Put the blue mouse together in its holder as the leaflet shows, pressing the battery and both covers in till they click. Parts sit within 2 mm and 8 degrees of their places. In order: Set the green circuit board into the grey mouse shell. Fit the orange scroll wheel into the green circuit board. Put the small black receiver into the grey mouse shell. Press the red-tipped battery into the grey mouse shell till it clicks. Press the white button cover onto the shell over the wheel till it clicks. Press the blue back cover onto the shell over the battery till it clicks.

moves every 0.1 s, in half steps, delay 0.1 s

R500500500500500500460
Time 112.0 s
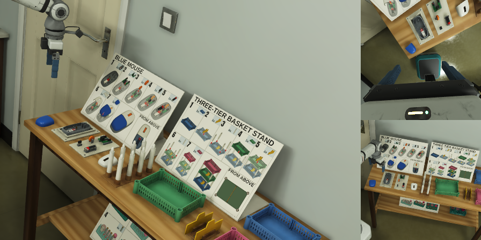C526 R416686678501600501538500407110e342602627

R507504498500498500460
R520510498500496500460
R544524496500490500460
R570540494500484500460
R591550493500482500460
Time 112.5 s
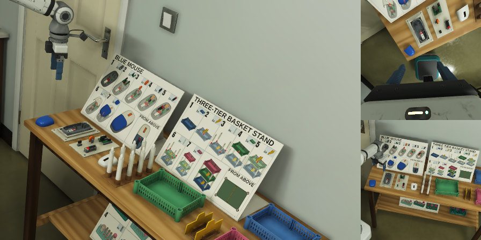C526 R422690678500600501542500409080e346603629

R602556493500478500460
R606562492500478500460
R604566491501478498468
R600574492501478498500
R594580492501480498500
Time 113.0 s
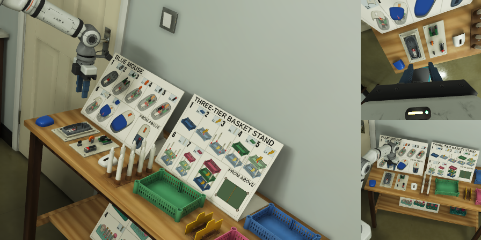C526 R449706676500600501559501419035e368612637

R585588493500482500500
R574592494501484498500
R561590495501486498500
R547580497499488497500
R534560499499492497500
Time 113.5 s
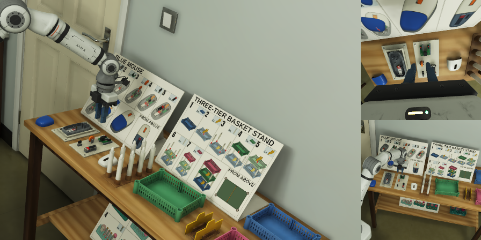C526 R468729674499600501571501429026e389628642

R520538498
R509520499
hold
hold
hold
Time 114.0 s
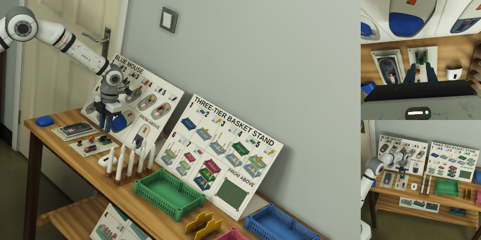C526 R472736674500600500572500431026e395635643

hold
R500502500
R501512498
R499524496
R499532496502502501500
R499534497
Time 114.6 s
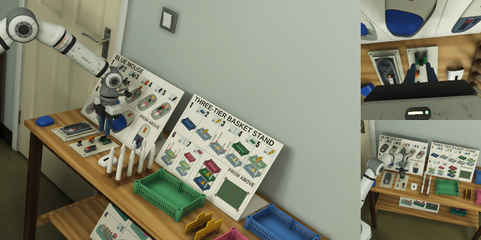C526 R472740673501600500572500431026e396636644

R498530499
R500524500
R500512500
hold
hold
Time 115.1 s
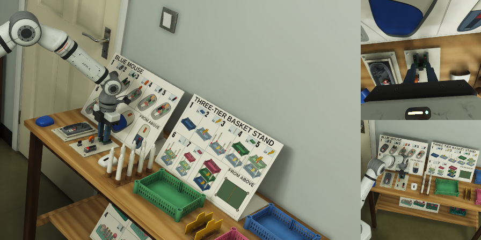C526 R472746673500600501572501430026e398639644

R500498500500500500481
hold
hold
hold
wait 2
R500498500
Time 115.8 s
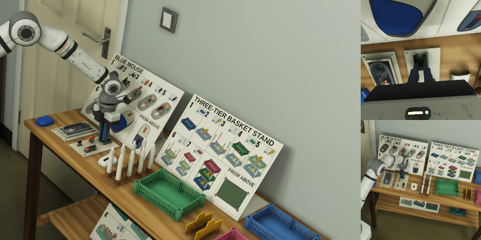C526 R472746673500600501571501430012e398638644

R500482500
R497464501
R492458504
R482468509
R465484522
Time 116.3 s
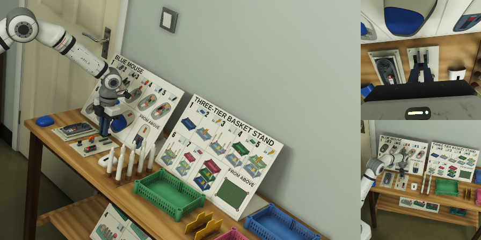C526 R471739674500600501571501430012e396636643

R444496534
R426504544
R417506550
R423504546
R436504537500500500500
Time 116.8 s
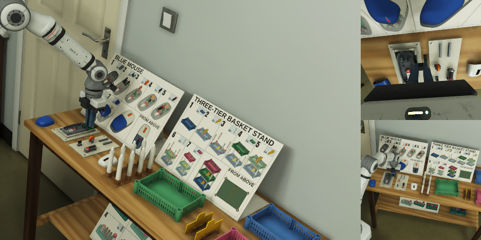C526 R454739684501600501571500430012e387629647

R457502526
R473502516
hold
hold
hold
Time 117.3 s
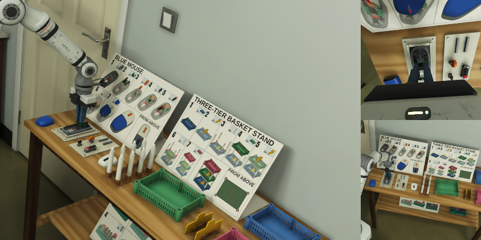C526 R446739689501600501571500430012e381625650

R499506502
R501512504
R501518503
R502518501
R500518500
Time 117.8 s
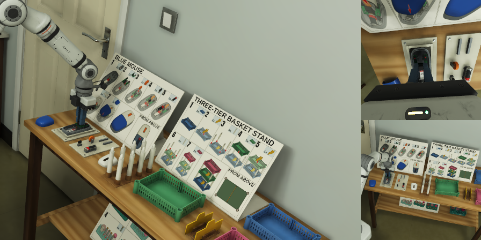C526 R446742689500600501571500430012e382627651

R500516500
R500512500
R500508500
hold
hold
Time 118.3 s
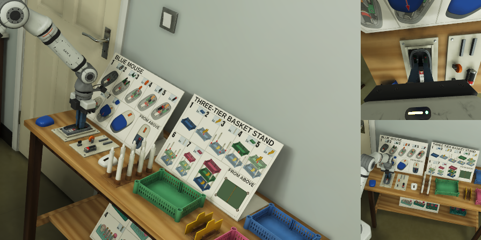C526 R446746689500600501571500430012e384628652

R500502500500500500510
R500502500500500500508
hold
hold
R498494499
R498480499
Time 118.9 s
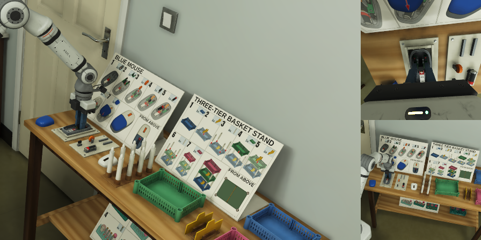C526 R446746689500600501571500430020e384629652

R501462498
R507454492
R515458480
R532476456
R548496434
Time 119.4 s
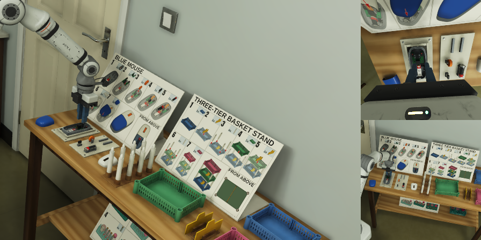C526 R448737686501600501572500430020e381625649

R556508424
R554508430
R539506448
R524504466
R511502485
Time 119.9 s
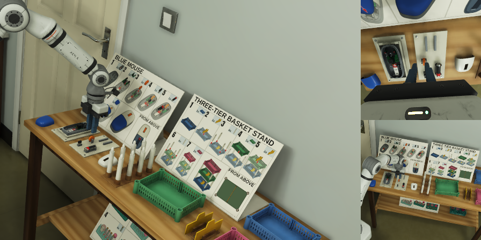C526 R461738670500600501572501430020e388627641

R504500495
hold
hold
R498512499
R498524499
R500528500
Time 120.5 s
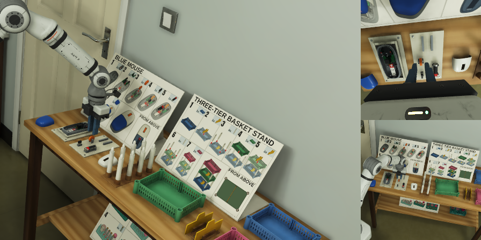C526 R462739669501600501572500430020e389628641

R502524501
R500514500
hold
hold
R500500500500500500480
R500500500
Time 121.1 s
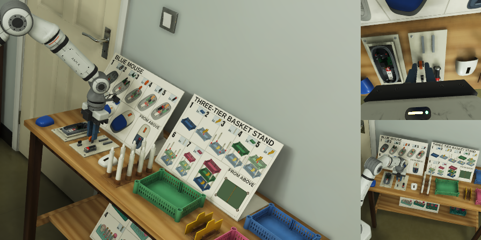C526 R462744669500600501572500430020e391630641

hold
hold
hold
hold
R500496500
R500482500
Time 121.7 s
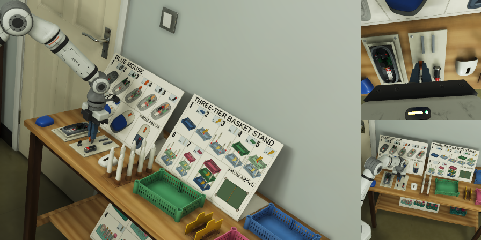C526 R462744669500600501572500430006e391630641

R497464501
R492458510
R488462523
R476480551
R463496576
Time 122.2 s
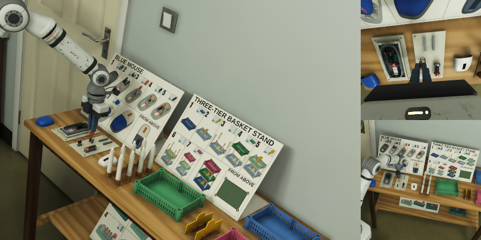C526 R460736671501600501571500430006e388627641

R455506588
R457506583
R469504559500500500500
R483502538
R492502518
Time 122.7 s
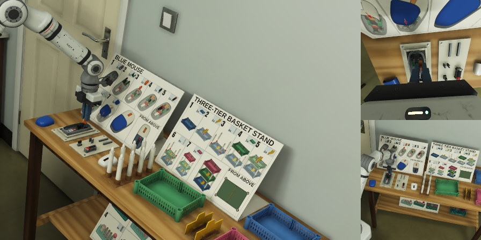C526 R451737690501600500571500430006e383627651

hold
hold
hold
R500506500
R500514500501502498500
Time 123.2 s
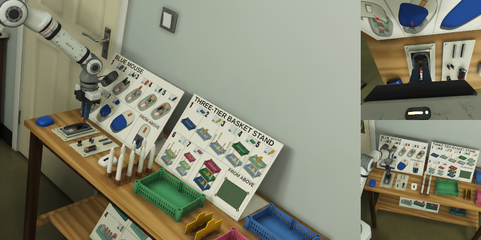C526 R450737693500600500571500430006e383627652

R502518501
R500516500
R500512500
R500512500
R500510500
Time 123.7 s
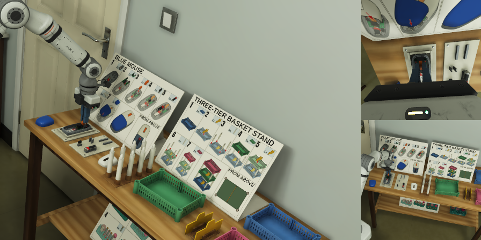C526 R450741693501600501571500429006e384629653

R500508500
R500504500
hold
hold
R500500500500500500510
hold
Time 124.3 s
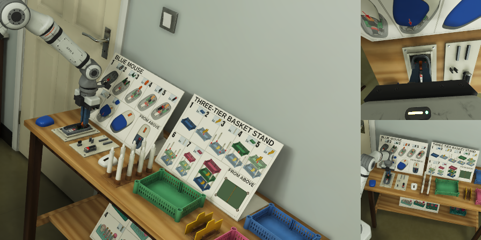C526 R450742693501600501571500429006e385630653

hold
hold
R500490500
R500472500
R499458496
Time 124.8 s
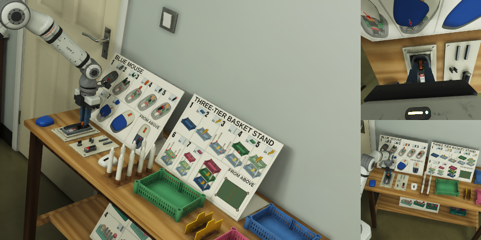C526 R450741693501600501571500429016e384629653

R500458487
R501476466
R504496440
R506510415
R506516396
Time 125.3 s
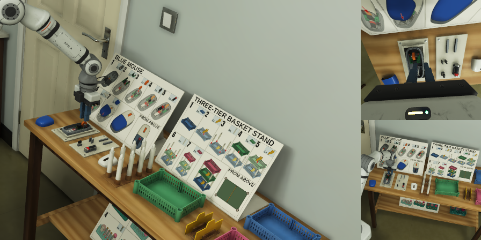C526 R450735684501600501571500429016e382625648

R506516396
R506514409499500502500
R504510432
R503508454
R500504475
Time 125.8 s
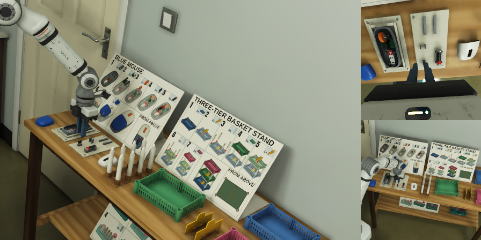C526 R452739661500600501571500429016e383622637

hold
hold
hold
R500512500500498500500
R500524500
R501530498
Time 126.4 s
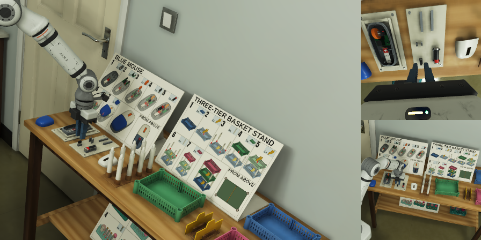C526 R452741659500600501572500430016e384622636

R500526500
R500516500
hold
hold
R500498500501500498484
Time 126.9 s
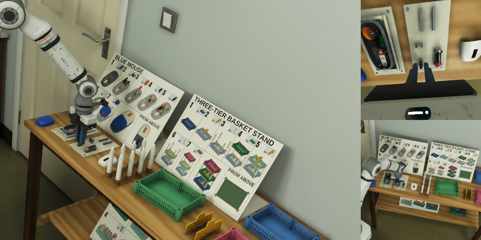C526 R452746659500600501572500430016e386624637

R500500500
R498500499500500500500
hold
hold
hold
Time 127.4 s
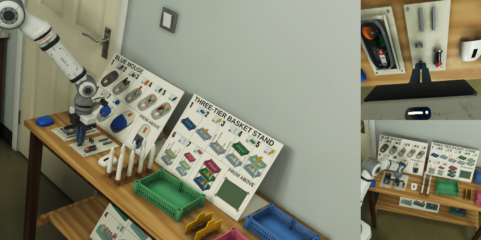C526 R452746659501600501572500430005e386624637

R500496500
R500482500
R499464502
R497460508
R493466521
R484484547
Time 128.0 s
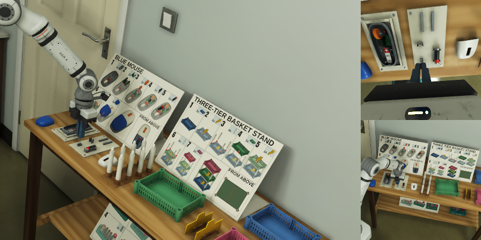C526 R452739660501600501572500430005e383622636

R474498569
R471508579
R472508575
R479506556
R486502533
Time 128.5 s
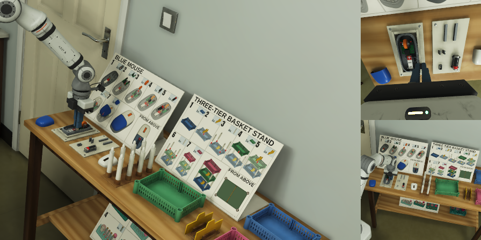C526 R445739678501600500572500430005e380622644

R495500515
hold
hold
hold
R500508500
R500516500501502498500
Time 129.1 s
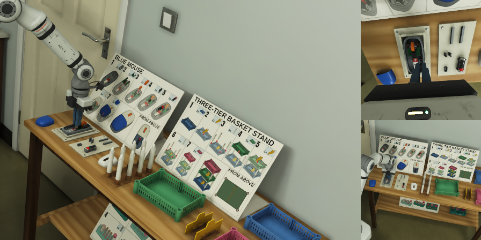C526 R444739681501600501572500430005e380622646

R500518500
R500516500
R500514500
R500512500
R498508499
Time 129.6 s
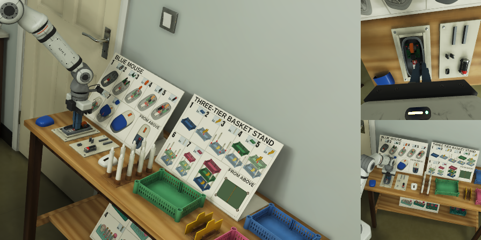C526 R444743681502600501571500429005e381624647

R498508499
hold
hold
R500500500500500500510
R500500500500500500509
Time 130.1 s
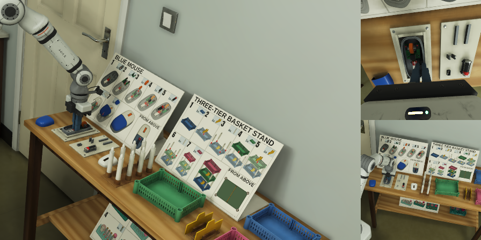C526 R444745681502600501571500430005e382624647

hold
hold
R500496500
R500480500
R500464500
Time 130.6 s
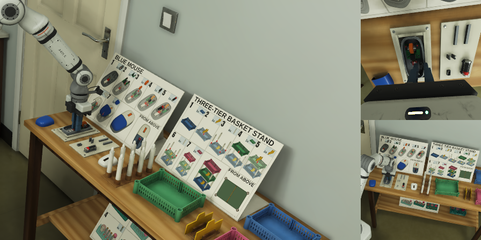C526 R444744681501600501571500430014e382624647

R504456495503500499500
R508462488506500496510
R521478475510500491500
R533496460513500487500
R543506447517500482500
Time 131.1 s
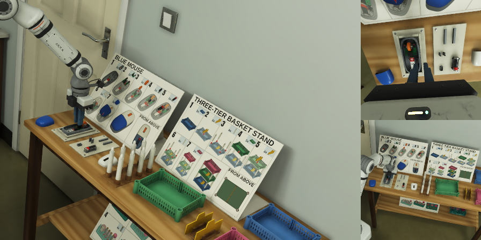C526 R447736677506600506571500430018e378620643

R550510439522498480500
R551510437522498478500
R551510437522500478500
R544508445519500481500
R537504453516500484500
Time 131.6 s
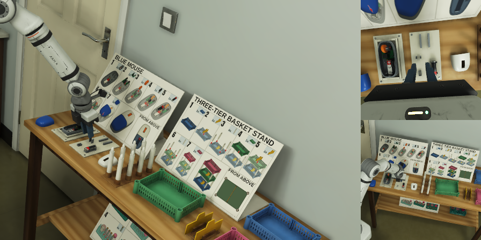C526 R460739662524594524571500430024e381619631

R527502469510500489500
R517502481504500493500
R507500492501500496500
hold
hold
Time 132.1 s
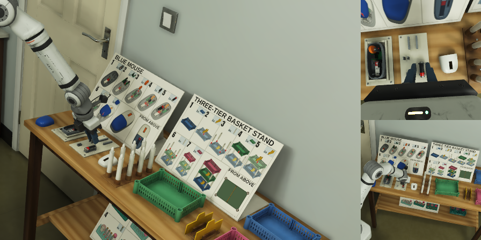C526 R465739655530590530571500430024e383620626

hold
R500510500
R501518498
R501526498
R501526498
R498522499
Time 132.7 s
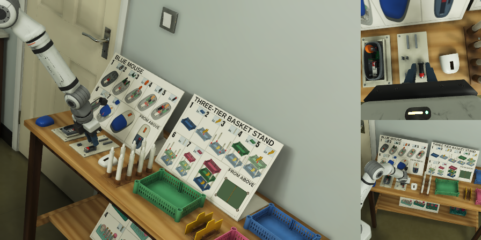C526 R466742655530590530571499430024e385621626

R500516500500500500484
R500508500
R500504500
hold
R498498499
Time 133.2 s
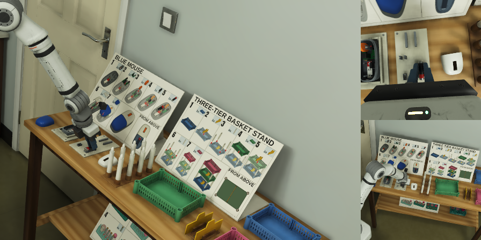C526 R465746655530590530571499430013e387623627

R498482499
R500464500500502500500
R499456504501510498500
R496462505500520500500
R493476508500530500500
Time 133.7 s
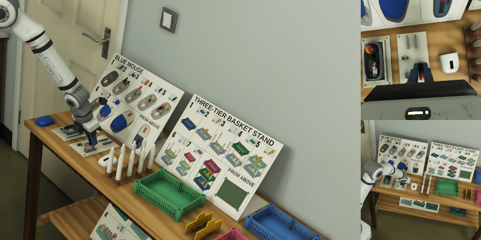C526 R465740655532590529569499428013e384620626

R491492508500538500500
R491500508500542500500
R491502508500544500500
R493500508500542500500
R491500508500540500500
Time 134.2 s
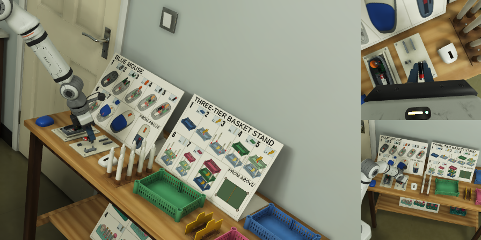C526 R463738657539590518542500409013e378617630

R491500508500538500500
R491500508500538500500
R492500506500538500500
R491500508500542500500
R488500511500554500500
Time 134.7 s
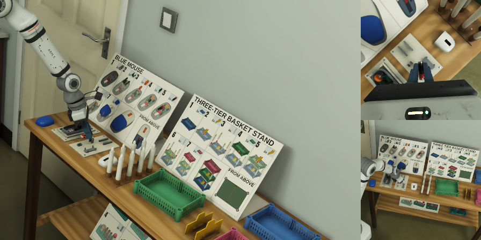C526 R461738660543590504509500400013e376617635

R483500513501566498500
R480500514501574498500
R475502519500588500500
R469502523500602500500
R464502526500608500500
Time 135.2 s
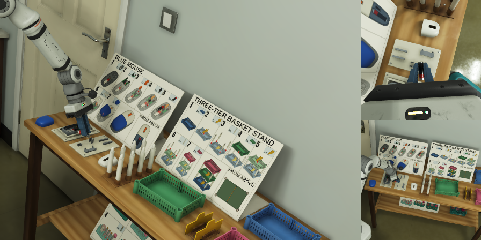C526 R456738663537590479450501413013e376619644

R461502527501608498500
R461504529501608498500
R459504533502608501500
R459504534502608501500
R461502535502606501500
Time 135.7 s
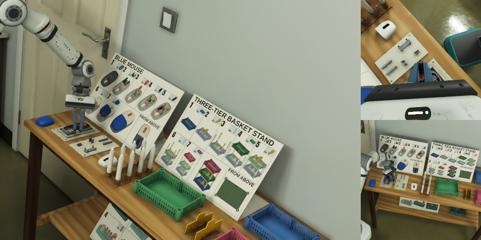C526 R447739670508590458401502483013e382629655

R466502533500596500500
R471502528500580500500
R480502521502556501500
R489500513502534501500
R496500505
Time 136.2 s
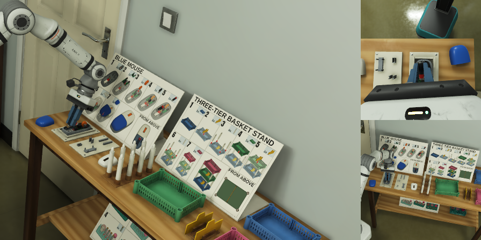C526 R438740679473591468424501565013e388635656

R497500501500504500500
hold
hold
R498506499
R496514501503500499500
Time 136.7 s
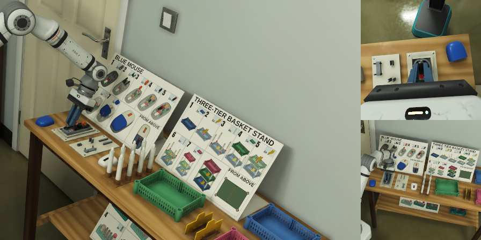C526 R437740679471591470429500570013e388635656

R497516501
R500514500
R500514500
R500516500
R500514500
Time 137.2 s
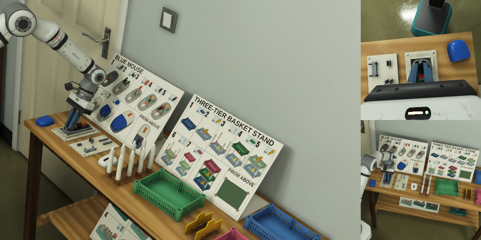C526 R437744680471591471429500570013e389636656

R500516500
R500516500
R500514500
R500514500
R500512500
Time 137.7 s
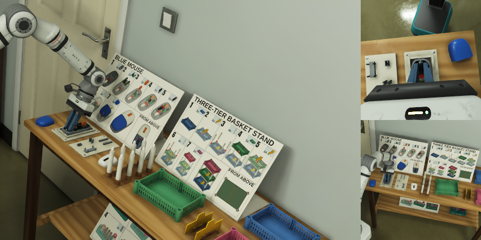C526 R437746680471591471429500570013e390637657

R500508500
R500502500
hold
R500502500
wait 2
R500502500500500500510
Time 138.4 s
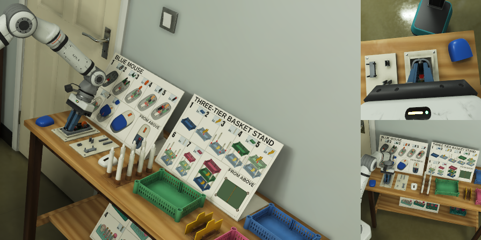C526 R437745680471591471429500570013e390637657

R500502500500500500506
hold
hold
R500488500
R500470500
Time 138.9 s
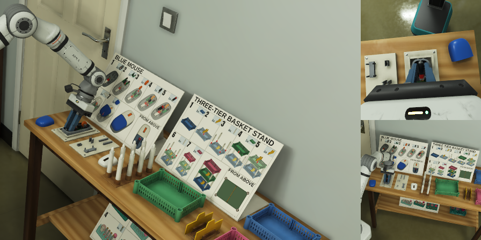C526 R437746680471591471429500570019e390637657

R503456497
R510452491503498499500
R525464477506498496540
R546486457510498491540
R565504440513498487540
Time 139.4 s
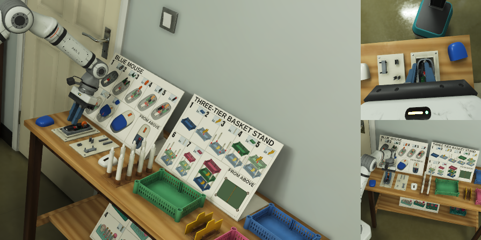C526 R440736676474593473428500570019e387633653

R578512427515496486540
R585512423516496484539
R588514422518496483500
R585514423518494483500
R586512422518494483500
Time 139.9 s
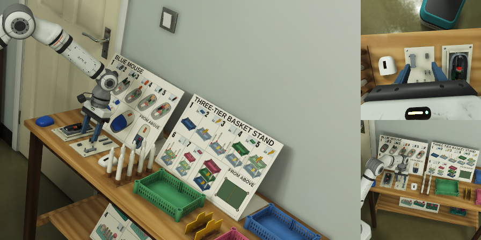C526 R462739657487598487426499567061e393632641

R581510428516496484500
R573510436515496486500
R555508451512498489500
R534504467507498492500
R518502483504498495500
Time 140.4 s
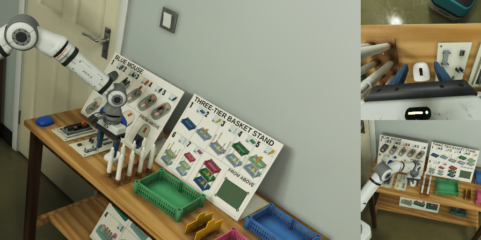C526 R480741641499600500424499564069e400636629

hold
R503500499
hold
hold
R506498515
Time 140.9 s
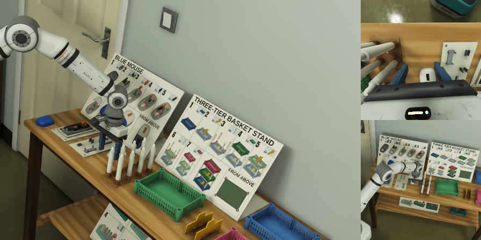C526 R482742640500600501423499564069e401637627

R512496532
R522494554501498498500
R527494564499496497500
R523494556
R515496537500498500500
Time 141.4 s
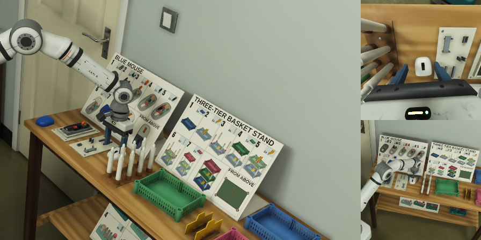C526 R486741651501600500422501562069e403641632

R507498515
hold
hold
R500498500
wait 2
R500510500
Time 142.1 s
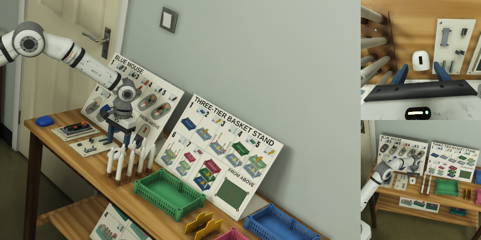C526 R488740654501600501422500562069e404643635

R500522500
R500532500
R500532500
R500528500
R500522500500498500480
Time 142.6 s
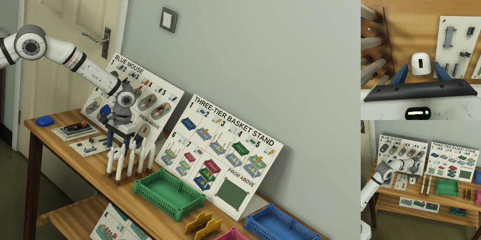C526 R488747654501600501422500562069e406646635

R498514499
hold
hold
hold
hold
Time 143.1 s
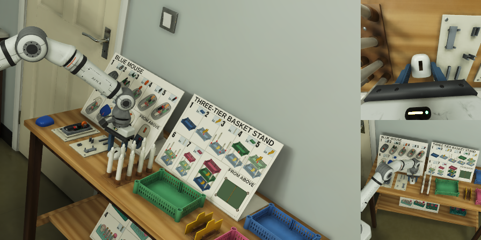C526 R488749654501600501421500561052e407647635

R500496500
R500480500
R500462500
R497448501500494500500
R492446506500484500500
R482460515500464500500
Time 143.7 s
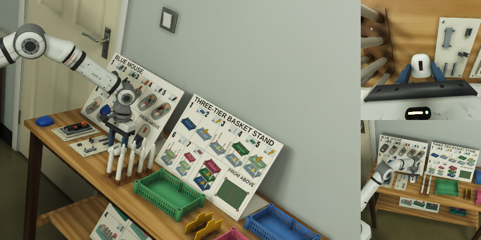C526 R488743654501600501420500560052e405644635

R475480525500444500500
R466494533500426500500
R460498537500412500500
R457498538500406500500
R459498541500404500500
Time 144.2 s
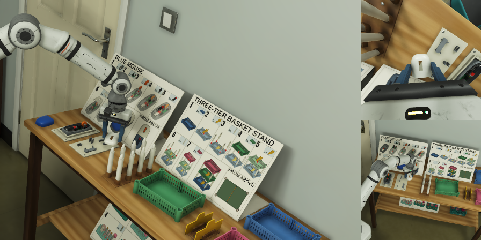C526 R480737661501600501401501510052e399638637

R457500540499406502500
R457500540499406502500
R457500540500404500500
R457500540500404500500
R457498540500404500500
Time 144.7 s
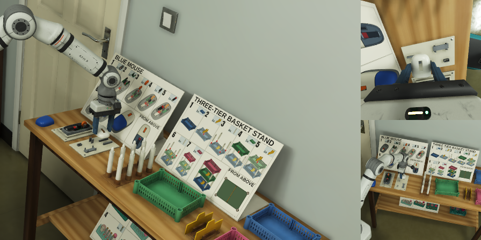C526 R469737672501600501428501431052e393633642

R457500540500404500500
R459500541500404500500
R459500541500406500500
R459500541499406502500
R459500539499408502500
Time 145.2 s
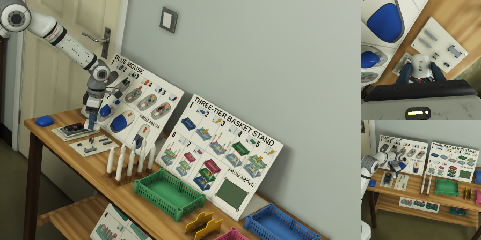C526 R458737682501600501506501400052e387629647

R463498534500418500500
R469500528500432500500
R479500518500452500500
R487500513500470500500
R494498506500486500500
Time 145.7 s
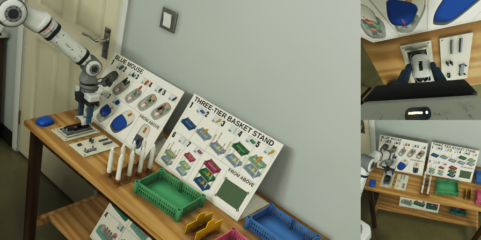C526 R450737691501600500567500426052e383627651

hold
hold
hold
R498508499
R498516499
R499522502
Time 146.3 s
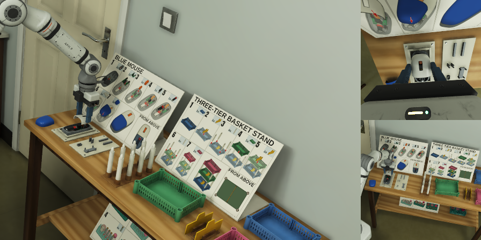C526 R449738691501600500572500430052e382627651

R499522502
R500518500502500501505
R500514500
R500510500
R500508500
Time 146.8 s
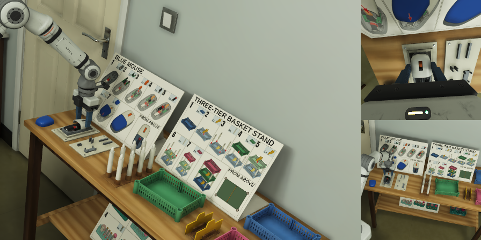C526 R449743691500600501572501430054e384629652

hold
hold
hold
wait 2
R500506500500500500490
R500510500
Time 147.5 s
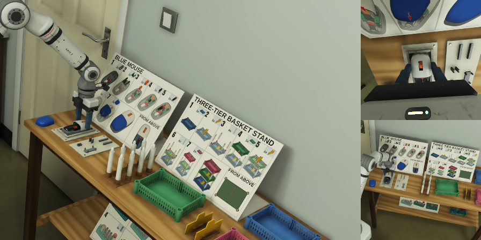C526 R449744692501600501572500430054e385629652

R500514500
R500516500
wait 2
R500510500
R500506500
R498504499
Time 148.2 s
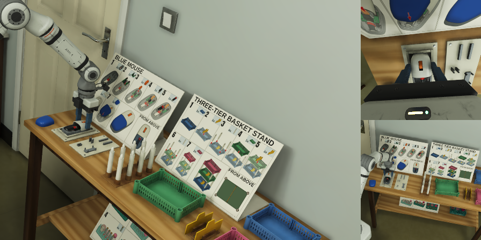C526 R449744692501600501572500430054e385630653

hold
hold
R500504500500500500515
hold
hold
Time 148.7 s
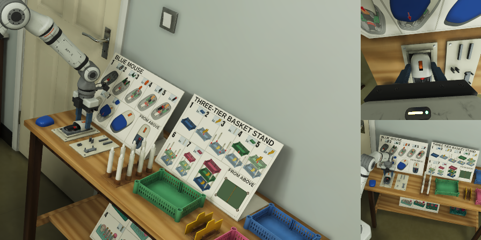C526 R449744692501600501572500430055e385630653

hold
R498500499
hold
R500490500
R500470500
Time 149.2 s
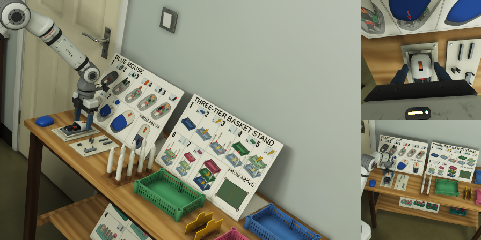C526 R449745692501600501572500430069e385630653

R494458500500498500500
R484458499
R460474501500494500500
R431494504500488500500
R401510504499484502500
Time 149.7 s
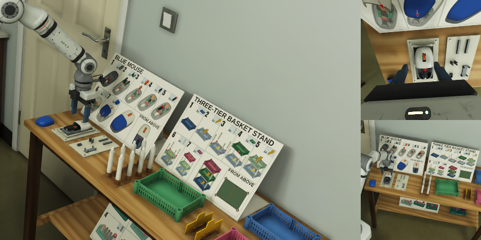C526 R443737692501600501574500433069e380624651

R385518503500482500500
R382518504500482500500
R393516504500484500500
R421512503499488502500
R447508501499492502500
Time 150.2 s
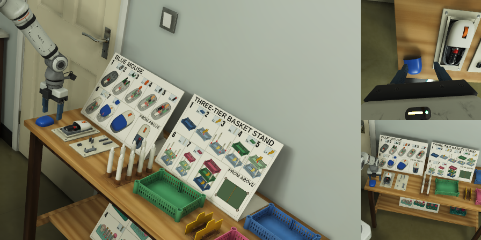C526 R415741693501600501583500445069e366616650

R472504501
R489500501500498500500
R497500501
hold
R500500500
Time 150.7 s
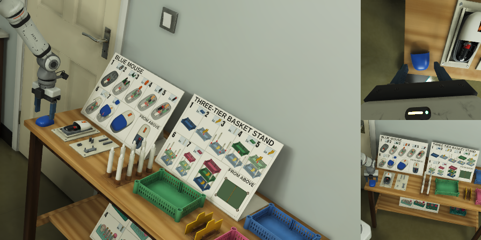C526 R410742693501600501585500447069e362614650

R500506500
R499516502
R499526502
R501530503
R502530501
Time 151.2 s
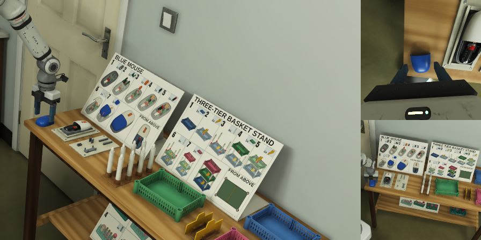C526 R410746693501600501585500447069e364616652

R500526500
R498518499
hold
hold
R500500500500500500482
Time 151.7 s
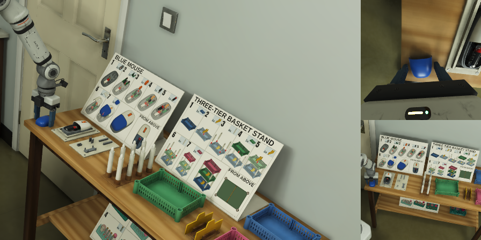C526 R410751693501600501585500447069e367618655

hold
hold
R500498500
hold
hold
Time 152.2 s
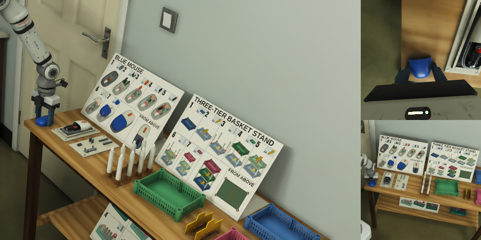C526 R410751693501600501585500447054e367618655

R500496500
R500482500
R501464498
R506450496500502500500
R515448493500504500500
R537462485500508500500
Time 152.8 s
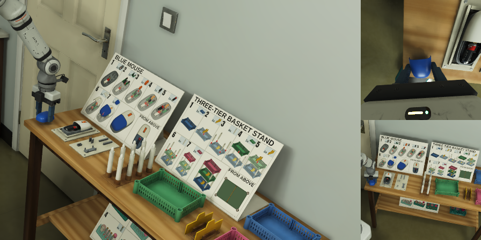C526 R410744693501600501585500447054e364615652

R559478476500512500500
R581494466499516502500
R593498462500520500500
R588500465500518500500
R572500470500514500500
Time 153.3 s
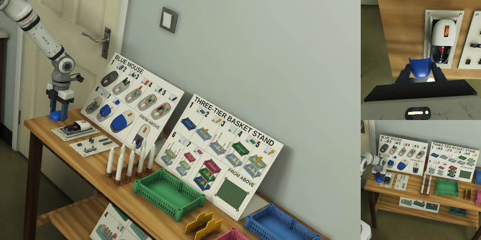C526 R427739686500600501577500437054e370617647

R549502479500510500500
R530500487501508498500
R513500494
hold
hold
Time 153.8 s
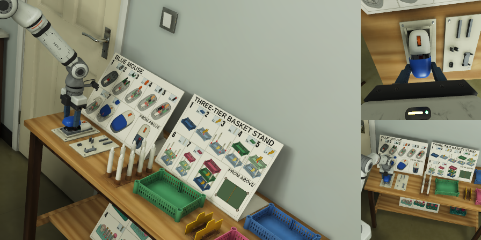C526 R438739681500600501571501430054e376620645

hold
R500508500498500499500
R500516500498502499500
R499522502
R500522500
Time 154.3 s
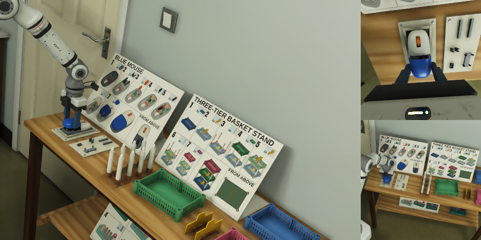C526 R439741681501600500571500430054e377621646

R500518500500500500506
R501512503
R501508503
R502508501
hold
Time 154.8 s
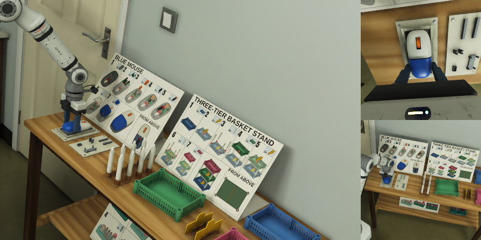C526 R439745682501600500571500429055e379623647

hold
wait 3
R498508499500500500490
R498516499
R498522499
R498526499
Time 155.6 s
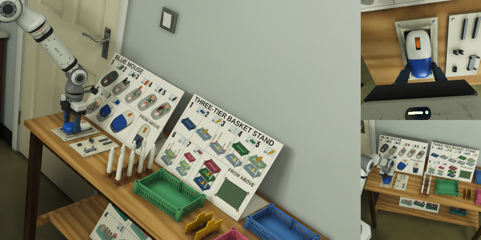C526 R439745682501600501571500429055e380623648

R500526500
R500524500
R500516500
R500506500
R498504499
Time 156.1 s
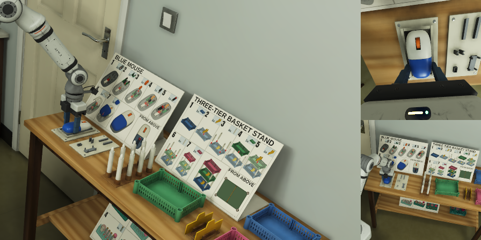C526 R439746682501600501571500429055e380623648

hold
hold
R500504500499500502514
hold
hold
hold
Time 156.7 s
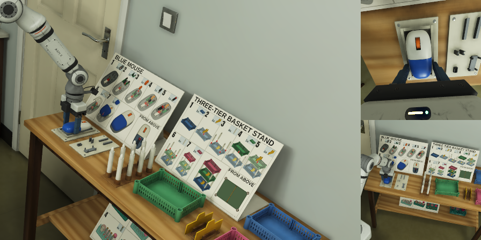C526 R439746682500600501571500429067e380623648

R498488499
R500470500
R498452499
R498440499
R494434498
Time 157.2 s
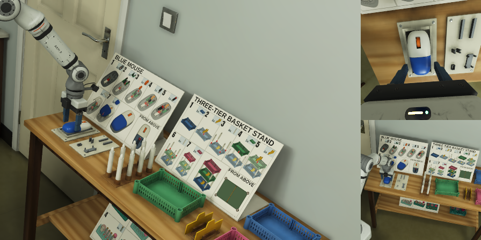C526 R439741682500600501571500429069e378621646

R487430494
R480434491
R476442490
R479456493
R485470495
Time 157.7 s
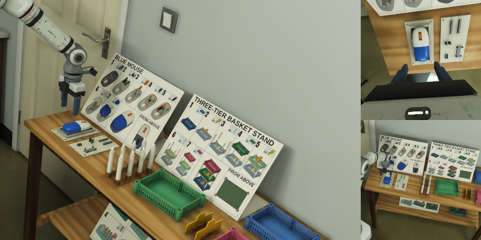C526 R436725680501600501571500429069e368613641

R491484497
hold
hold
hold
hold
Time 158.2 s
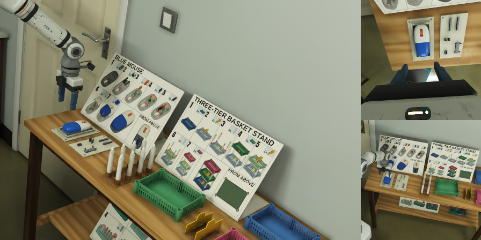C526 R433720679500600501571500429069e365611639

hold
hold
hold
hold
hold
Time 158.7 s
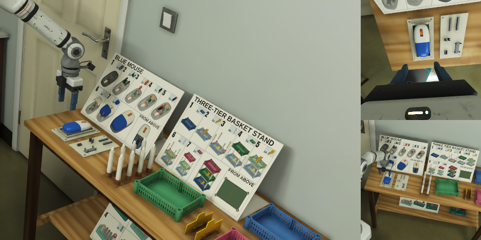C526 R433720679500600501571500429069e365611639

done
